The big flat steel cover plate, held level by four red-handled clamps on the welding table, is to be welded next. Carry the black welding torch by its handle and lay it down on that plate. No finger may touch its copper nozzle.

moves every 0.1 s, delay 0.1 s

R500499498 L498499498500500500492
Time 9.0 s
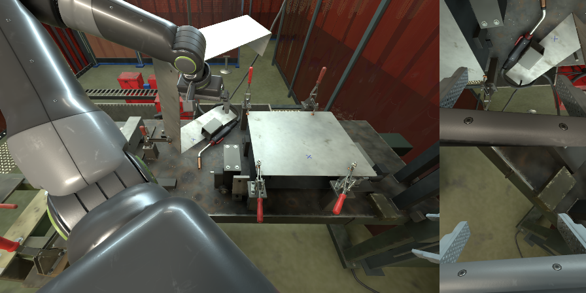C548 R644635286497591541566471570110e603615212 L490580365513590541404502527110e416503330

L500500498501502499500
L503501497502504499484
L507505496504509497500
L514510496506515494476
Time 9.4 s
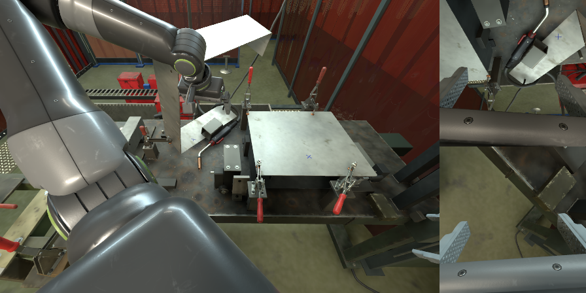C548 R645635286497591541566471570110e603615212 L492581365516589543405502531106e416504330

L519517496507519491500
L522523496507520489492
L520526495505516486500e486547513
R500500499 L516526495503510484500e479561511
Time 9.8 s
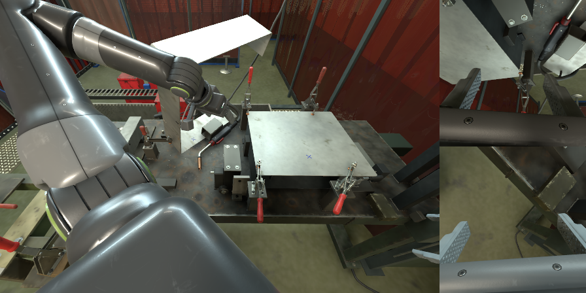C548 R645635286497591541566471570110e603615212 L501590364540581543418511556078e412516336

L512527496502506482492e477572503
L506527497502500481500e475585494
L502527498500493480492e477597482
L497526500498486481500e483596472
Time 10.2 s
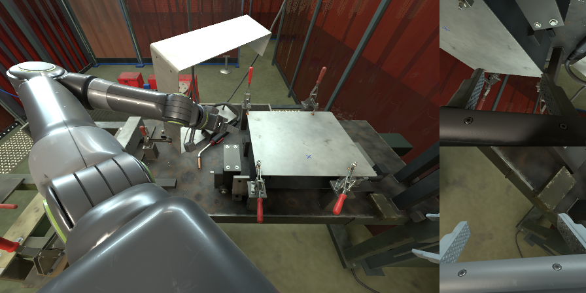C548 R645635286497591541566471570110e603615212 L507604363565563543427534559062e399558335

L494524501497482482492
L493520502497480484500
L491517503495479486492
L489515505493479487500
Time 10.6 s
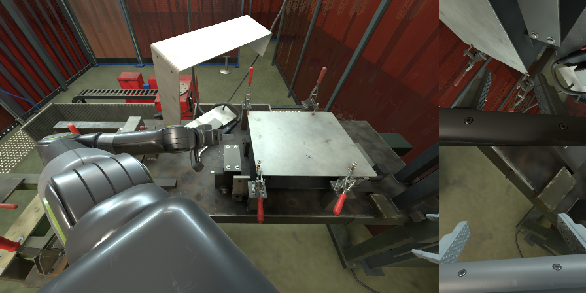C548 R645635286497591541566471570110e603615213 L504613364565551557425554538048e397586323

L488514507492479487500
L487514509491479487500
L487513510491480488500
L487513511490480488500
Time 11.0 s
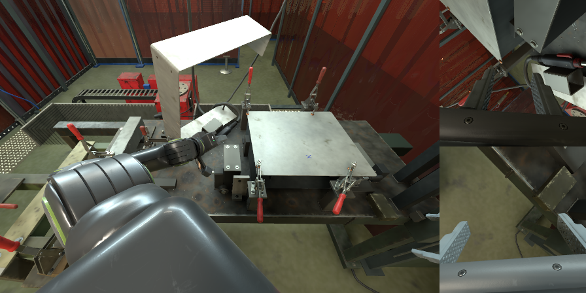C548 R645635286497591541566471570110e603615213 L498621369552547571431573502046e400605309

L488512512490480487500
L488513513490481487500
L488513514489481486500
L488513515489481486500
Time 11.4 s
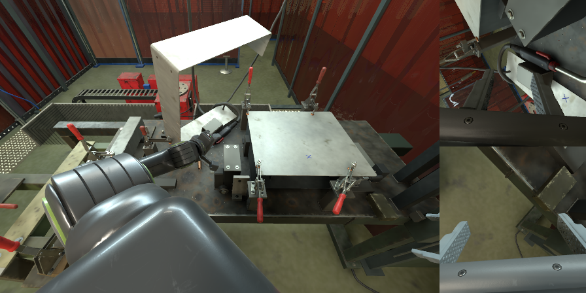C548 R645635287496591541566471570110e603615213 L494626374542550576448582475046e403610307

L489514515489482486500
L491514515489482486500
L492514515489482485500
L492515515490482485500
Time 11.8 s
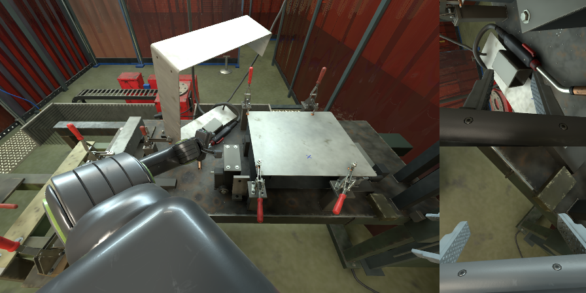C548 R645635286497591541566471570110e603615213 L489633383530556577481583447046e407612309

L492515515490483485500
L493516516489483484500
L493516516489483484500
L494517516490483485500
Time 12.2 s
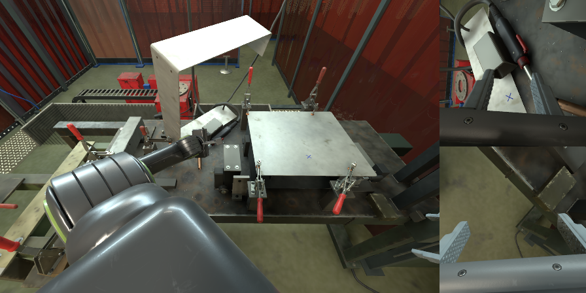C548 R645635286497591541566471570110e603615213 L487640389525561575512575435046e409613312

L495518516490483485500
L496519516490483484500
L496519516490483483500
L496519517490483483500
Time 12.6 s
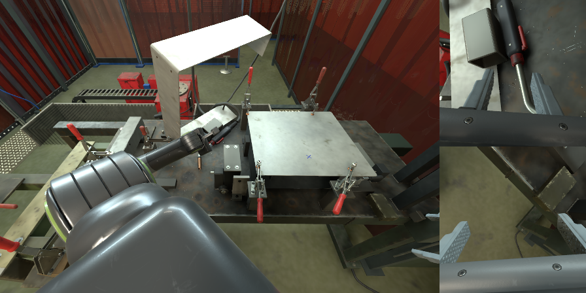C548 R645635286497591541566471570110e603615213 L485650398521568570550554432046e414614316

L497518517490484484500
L497514515491487486500
L496511513492490488500
L497506509495493492500
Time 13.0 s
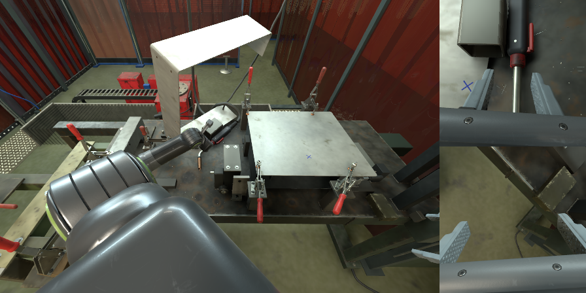C548 R645635286497591541566471570110e603615212 L483657406523573564573531439046e417614320

L498503504497496495500
L499501501
L500499499500499500500
hold
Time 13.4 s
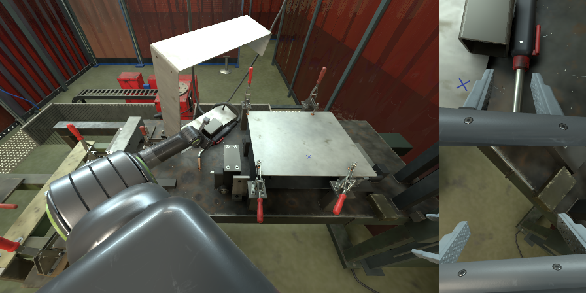C548 R645635286497591541566471570110e603615212 L483658407524574563577526441046e417613321

L500499498500500500500
L499499499
hold
hold
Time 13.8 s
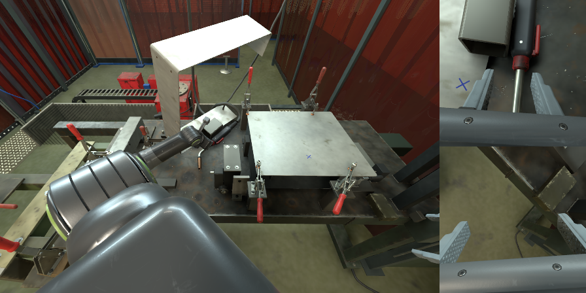C548 R645635286497591541566471570110e603615212 L483658407523574563577526441046e418613321

hold
L500498498
L500498497
L500498497
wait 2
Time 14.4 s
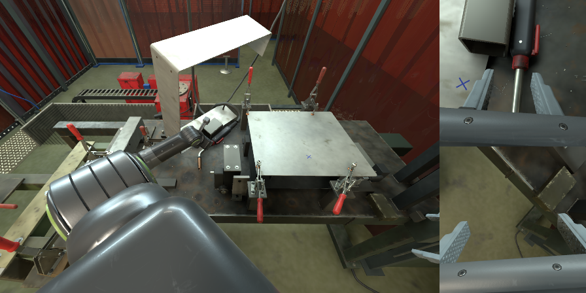C548 R645635286497591541566471570110e603615213 L483658407523574563577526441046e417613321

L501501500
L503505503
L505509505500499500500
L506511506
L505512504
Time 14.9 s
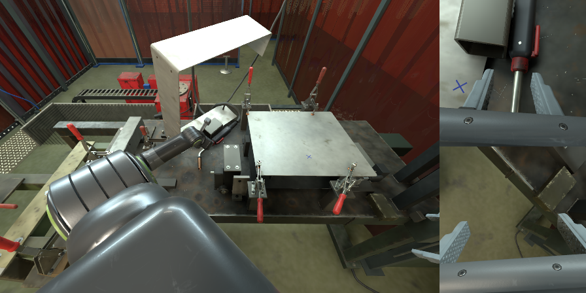C548 R645635286497591541566471570110e603615213 L484661409523574563577526442046e422616321

L503513502
L502513501
L502511501
L502508501
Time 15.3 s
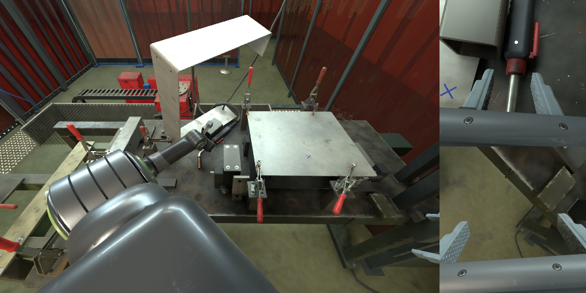C548 R644635286497591541566471570110e603615212 L486667410523574563577526442046e425619320

L501506500
hold
hold
L500498499500499500460
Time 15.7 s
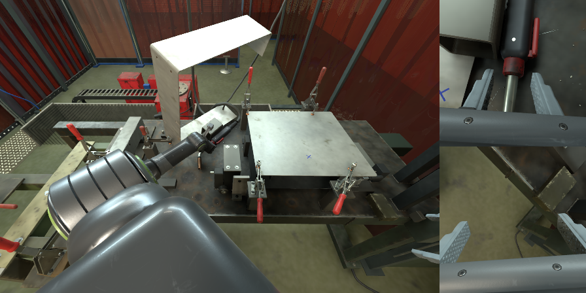C548 R644635286496591541566471570110e603615212 L486670411523574563577526442046e427620320

L500499499500499500460
L500499498500500500460
hold
L500498499500500500469
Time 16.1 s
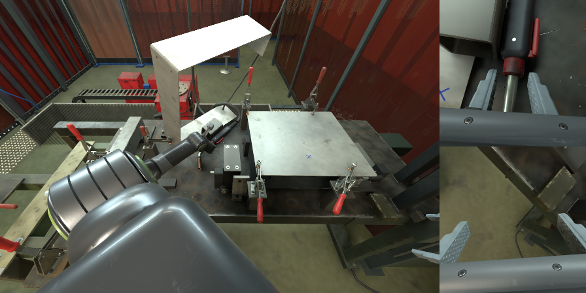C548 R644635286497591541566471570110e603615212 L486670411522574563578526442031e427620320

hold
hold
hold
L500501499
L499501495
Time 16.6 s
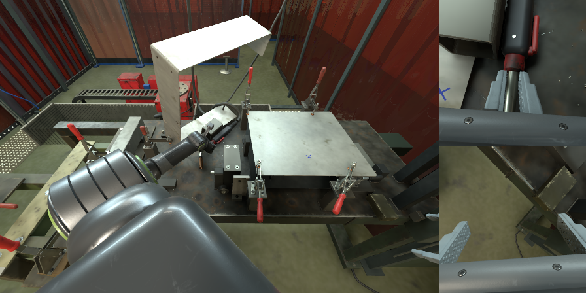C548 R645635286497591541566471570110e603615213 L487669411523574563577526442015e427620320

L499501488
L497501478
L497501469
L497500465
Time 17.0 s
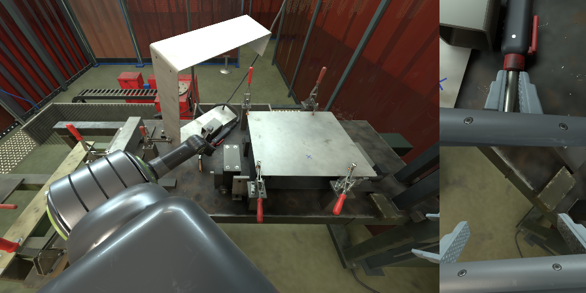C548 R644635286496591541566471570110e603615212 L486669403522574564578526443015e423621314

L497500464
L497500465
L498500467
L499500474
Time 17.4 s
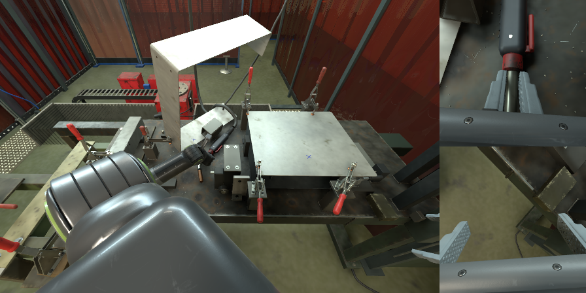C548 R645635286496591541566471570110e603615212 L484669389522574564578526443015e418623304

L499500483499501500535
L500500490
hold
hold
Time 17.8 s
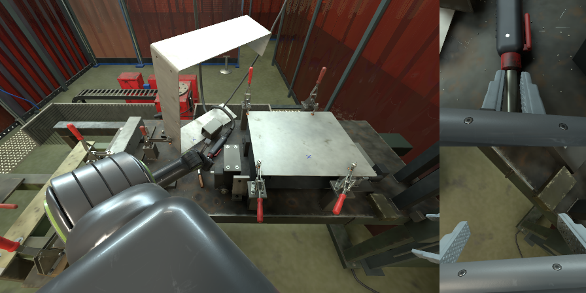C548 R645635286497591541566471570110e603615213 L484670385522574564578526443026e417624302

L499498499500501500500
hold
hold
L500496499
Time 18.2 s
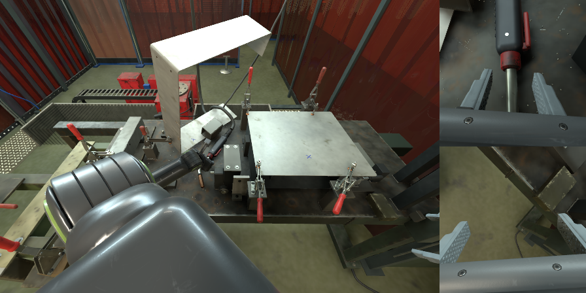C548 R645635286497591541566471570110e603615213 L484669385523574563577526442050e416623302

L501492500500500500507
L502486501
L502481503500500499510
L505483508499499497500
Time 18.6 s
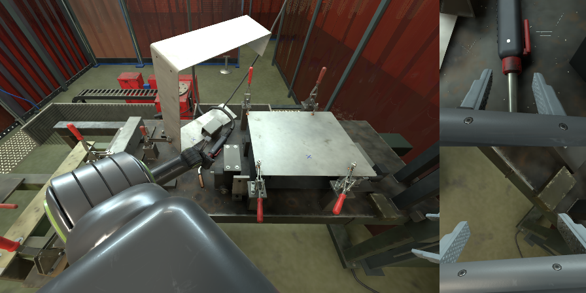C548 R645635286496591541566471570110e603615213 L485665386523574563578525442050e416622304

L508487514497497495500
L512493521495496493500
L515499526494496491500
L516501526494496490500
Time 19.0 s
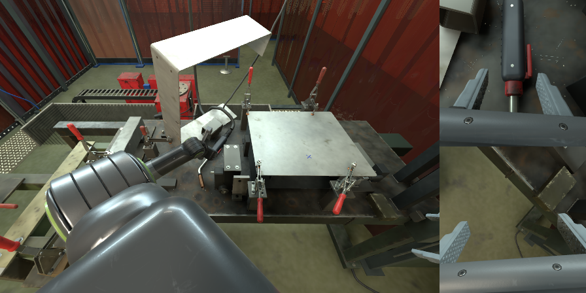C548 R645635286497591541566471570110e603615213 L490661395528576559583513445060e419619314

L514501523494496491500
L510499517496497493500
L506499509498498496500
L503499503499499498500
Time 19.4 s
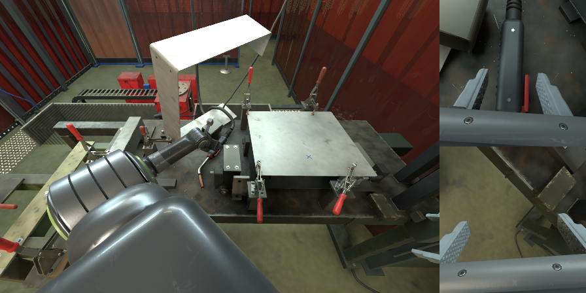C548 R644635286497591541566471570110e603615212 L494662403533576556586501448060e424618320

hold
hold
hold
hold
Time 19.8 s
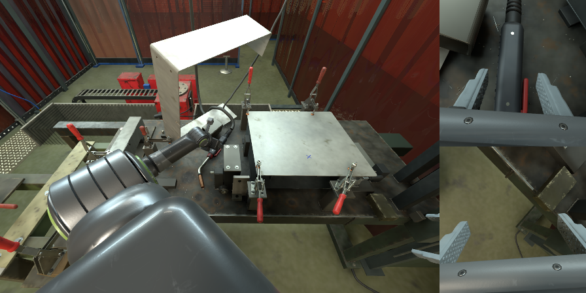C548 R644635286497591541566471570110e603615212 L495662404533576555586500449060e425618321

hold
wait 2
L501498503
L503499508
L505501513
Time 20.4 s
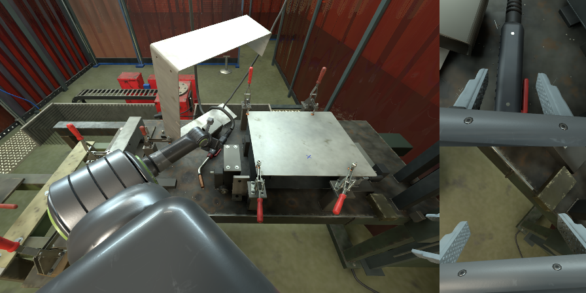C548 R645635286497591541566471570110e603615213 L495662405533576555586500449060e427618322

L507503515
L507506513500499501500
L506509509
L505510506
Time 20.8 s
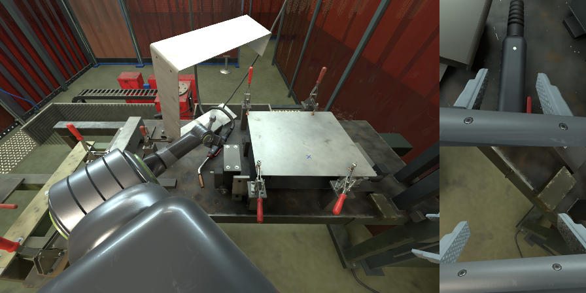C548 R645635286497591541566471570110e603615212 L498665411532577555586500449060e433619325

L503511505
L503512504
L503512504
L503509503
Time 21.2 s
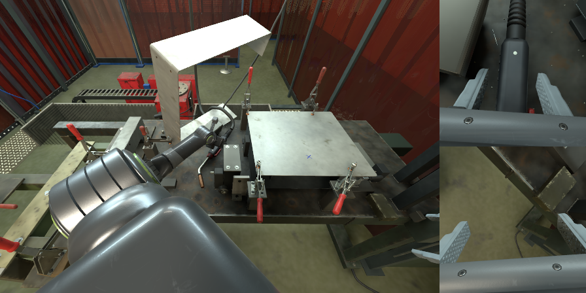C548 R644635286497591541566471570110e603615212 L500670414532577555586500450060e437620325

L502505501
L500502500
hold
hold
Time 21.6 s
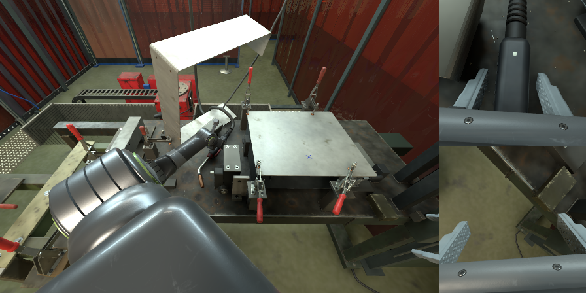C548 R644635286497591541566471570110e603615212 L501673415532577555586500450060e440621326

L499498498500500500460
L499499498500500500460
L500499499500500500460
L500499499500500500460
L500498499501500500460
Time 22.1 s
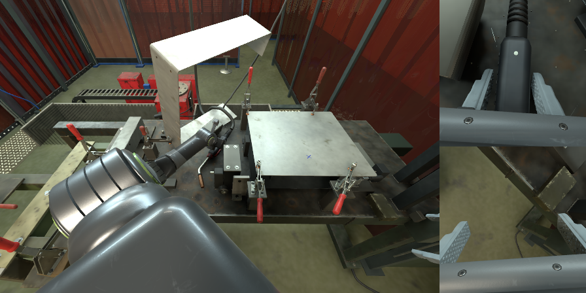C548 R644635286497591541566471570110e603615212 L500673415532577555586500449040e440621326

hold
L500498498
L499495497
L499491495
L498484493
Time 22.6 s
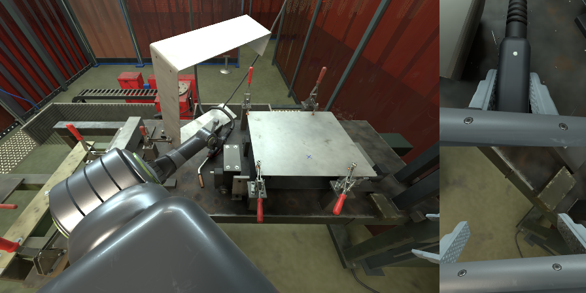C548 R644635286497591541566471570110e603615212 L500673415532577555586500450038e439621325

L498479491
L497475489
L497477489
L498482492
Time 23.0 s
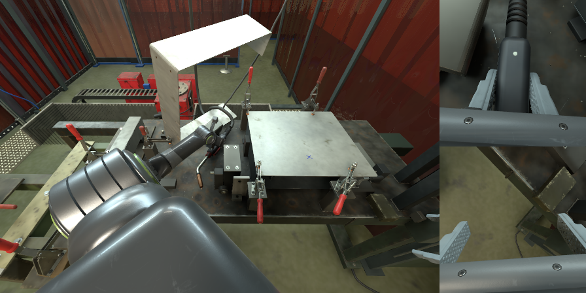C548 R644635286497591541566471570110e603615211 L499665411532577556587500450038e433619324

L500487495
L500492497500501500500
L500495497
hold
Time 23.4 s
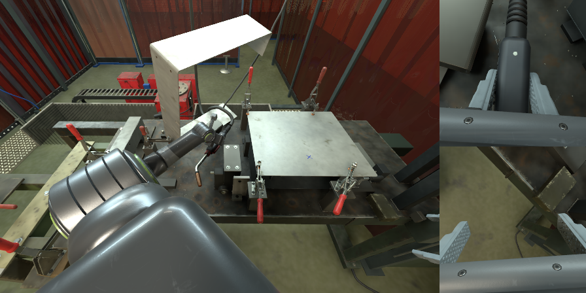C548 R645635286497591541566471570110e603615212 L499662410532577555586500450038e432618325

hold
hold
hold
hold
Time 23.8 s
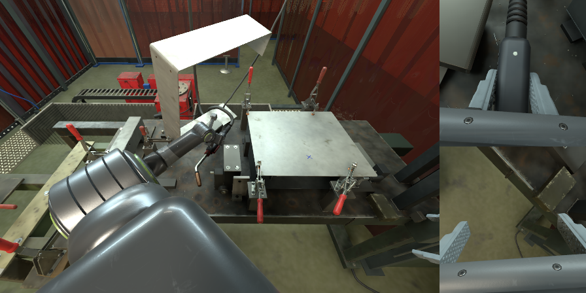C548 R644635286497591541566471570110e603615211 L499662410532577555586500450038e431618325

hold
hold
hold
hold
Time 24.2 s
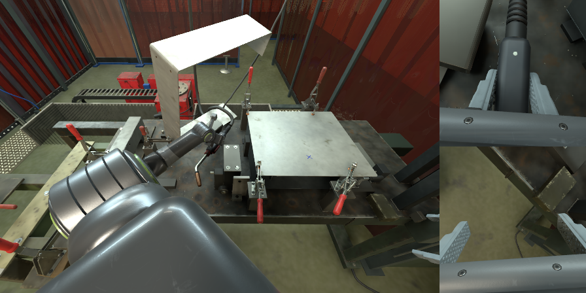C548 R644635286497591541566471570110e603615211 L499662410532577555586500450038e431618325

hold
L500495497
L500491497501500501500
L500485497502500502500
L501475497503500505500
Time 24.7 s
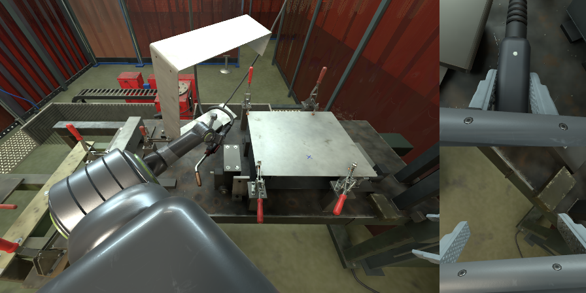C548 R644635286497591541566471570110e603615211 L499661410532577555587500450038e431618325

L502466496504499506500
L503457495504498506500
L504452494505497506500
L508451491505495503500
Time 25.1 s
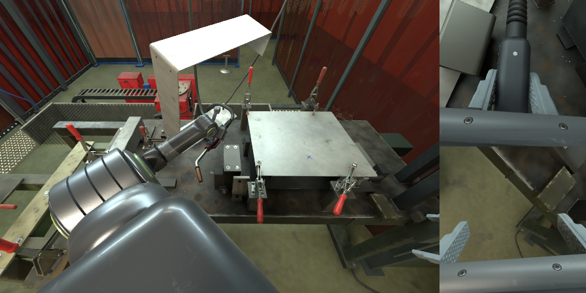C548 R644635286497591541566471570110e603615211 L500646409523578558587510452038e432614329

L511452488504493500500
L516455485503491497500
L521458482503490494500
L526462479504490493500
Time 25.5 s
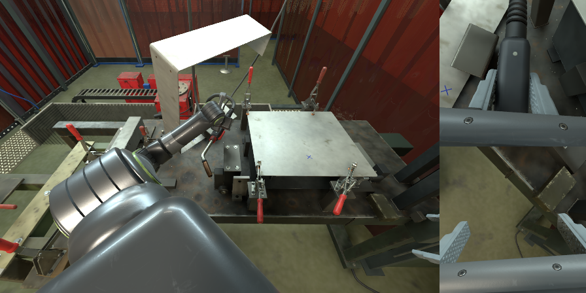C548 R644635286497591541566471570110e603615211 L504630405517576562592510462038e436613333

L529466477504490494500
L533471477503491495500
L537475478503492496500
L540482480501494497500
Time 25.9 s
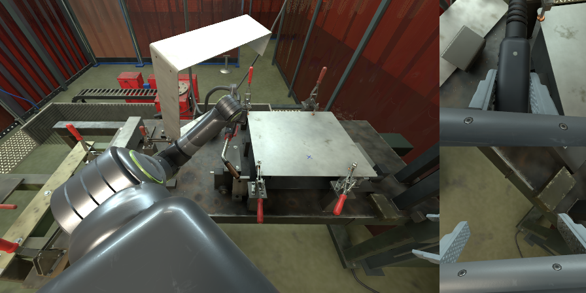C548 R644635286497591541566471570110e603615211 L516617396514573567597502477038e454618333

L542488483500495498500
L544494489499496500500
L545498495498496501500
L543502501498495501500
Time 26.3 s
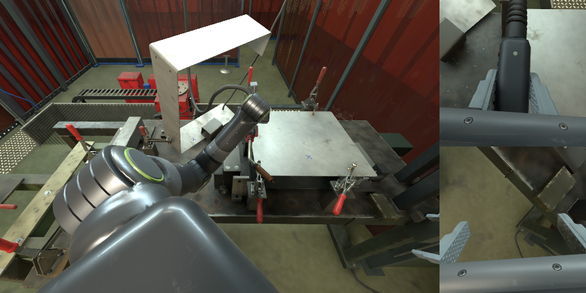C548 R644635286497591541566471570110e602615212 L533613391510574566599498486038e480621327

L541504506499495502500
L536505511500495502500
L531506513500494501500
L527506515500494501500
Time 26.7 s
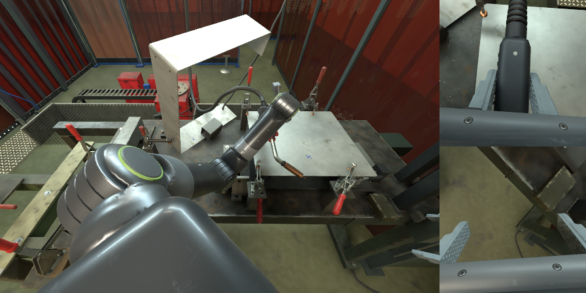C548 R644635286497591541566471570110e602615212 L551617394502577564600500496038e499616325

L524506516501495501500
L522505515501496501500
L520506515501496500500
L518505515501496500500
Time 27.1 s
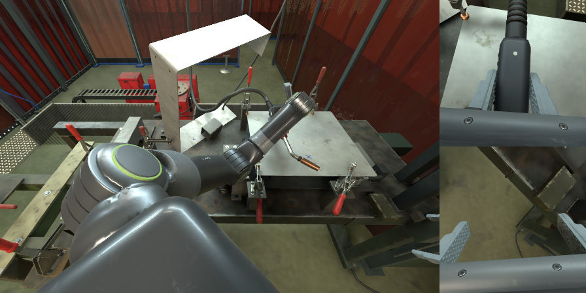C548 R644635286497591541566471570110e602615212 L563622403494577564600502508038e511605328

L515505513500498500500
L512503511500499499500
L507502508500499499500
L503503504500500499500
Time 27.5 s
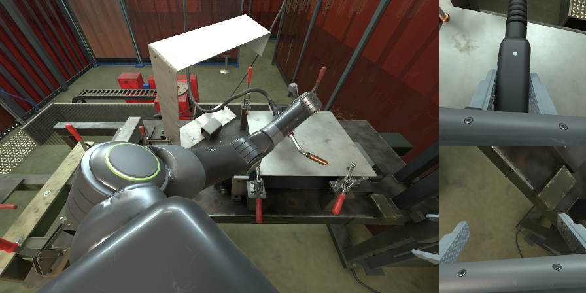C548 R644635286496591541566471570110e602615212 L569625409491576564599501514038e516597330

L501505501500500499500
L500508499
L500509498
L499509498499502500500
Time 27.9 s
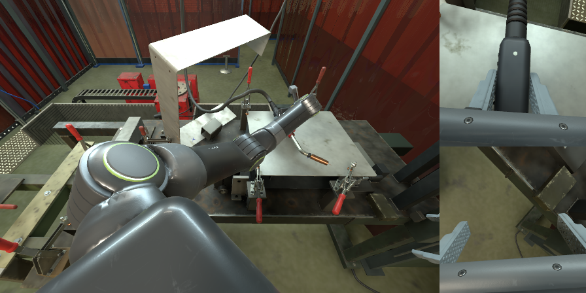C548 R644635286496591541566471570110e602615212 L570628411491576564599500515038e517596330

L498507498
L498503498
L498501498
hold
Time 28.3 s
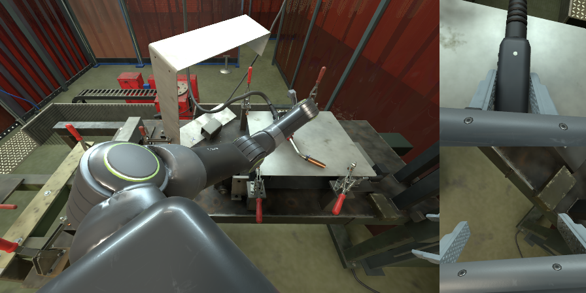C548 R644635286496591541566471570110e602615212 L570632411491576565599500514038e516597330

hold
hold
L499499499
hold
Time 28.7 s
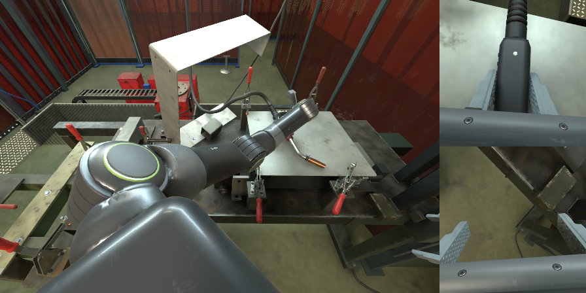C548 R644635286496591541566471570110e602615212 L570633411491576564599500513038e517596330

L498499499
L498497498
hold
L499497498500501500500
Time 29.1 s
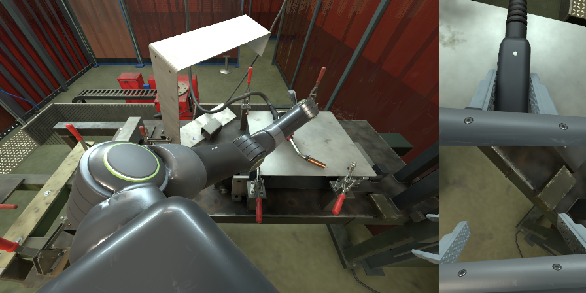C548 R644635286496591541566471570110e602615212 L570633411491577564599500513038e517597330

hold
L498497498
hold
L498497498
hold
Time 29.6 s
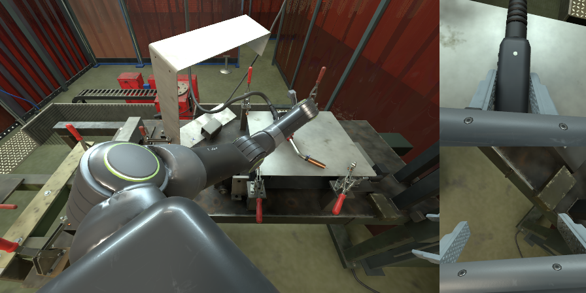C548 R644635286496591541566471570110e602615212 L570633410491576564599500513038e516597330

L498497498499500500527
L498498499500500500500
hold
hold
hold
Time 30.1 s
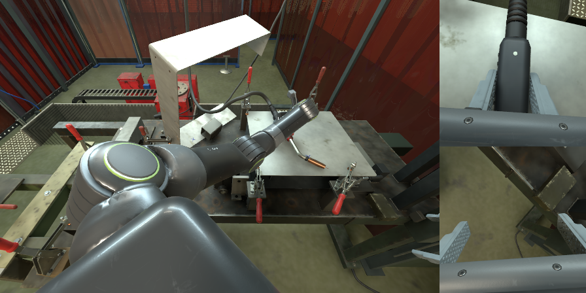C548 R644635286496591541566471570110e602615212 L570633411491576564599500513039e516597330

hold
hold
hold
hold
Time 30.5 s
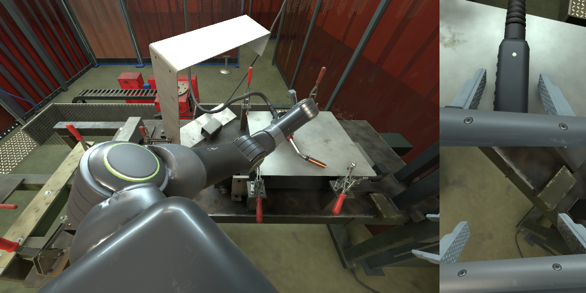C548 R644635286496591541566471570110e602615212 L570632411491576564599500513065e517597330

L498497499
L498494498501499500508
L499486496
L499478493500500499512
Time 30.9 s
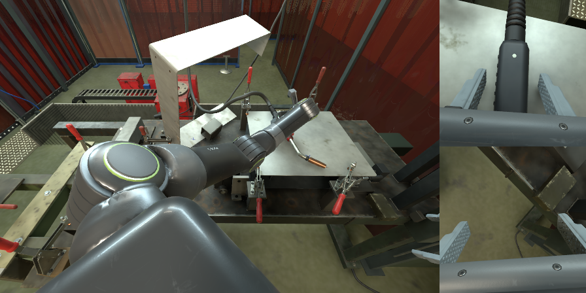C548 R644635286496591541566471570110e602615212 L570631410491576565599500514065e517597330

L500471488
L500469482500500500510
L502467477
L502468474
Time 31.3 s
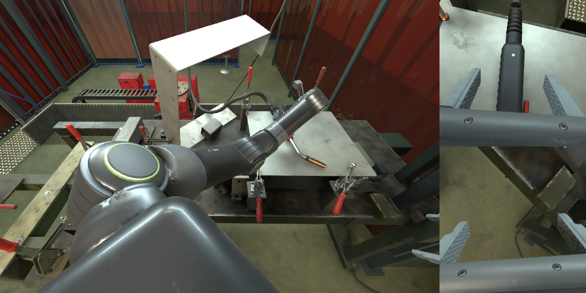C548 R644635286496591541566471570110e602615212 L571617403492576564599499513079e518598328

L502473477
L501482484
L500490491
hold
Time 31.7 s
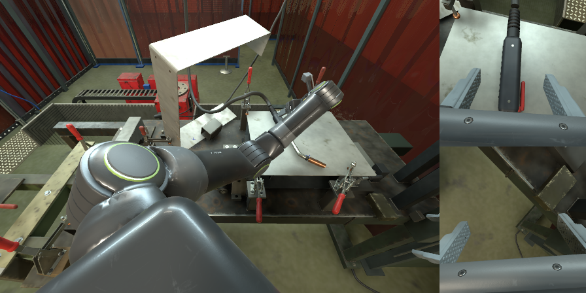C548 R644635286496591541566471570110e602615212 L572609396492576565599499513079e520598326

L498499500
L498499500
hold
hold
hold
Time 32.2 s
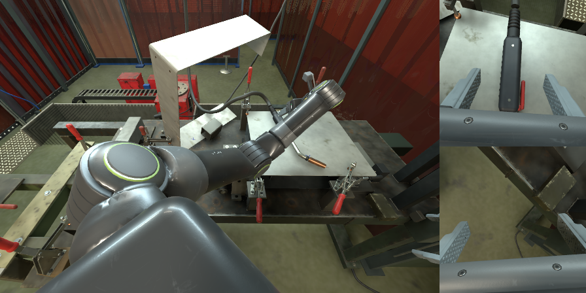C548 R644635286496591541566471570110e602615212 L572608396491576564599500513079e520598326

L497499500
hold
hold
hold
hold
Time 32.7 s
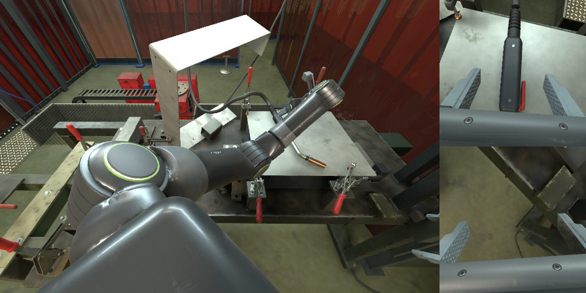C548 R644635286496591541566471570110e602615212 L572608396491576564599500513079e520598326

hold
hold
hold
hold
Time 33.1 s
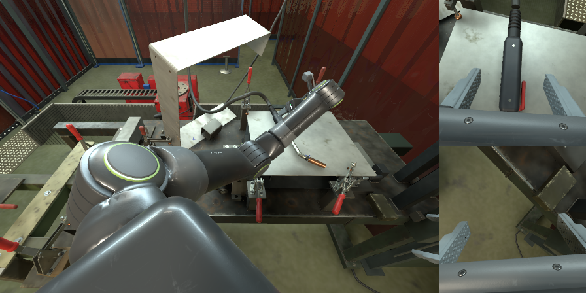C548 R644635286496591541566471570110e602615212 L572608396491576564599500513079e520598326

hold
hold
hold
hold
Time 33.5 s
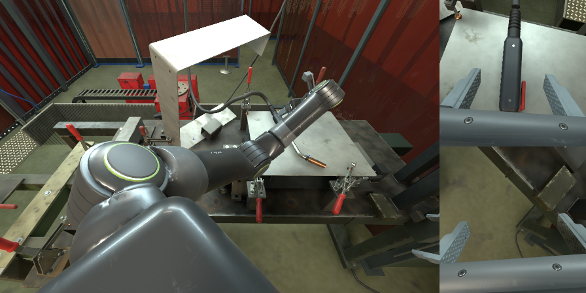C548 R644635286496591541566471570110e602615212 L572608396491576564599500513079e520598326

done
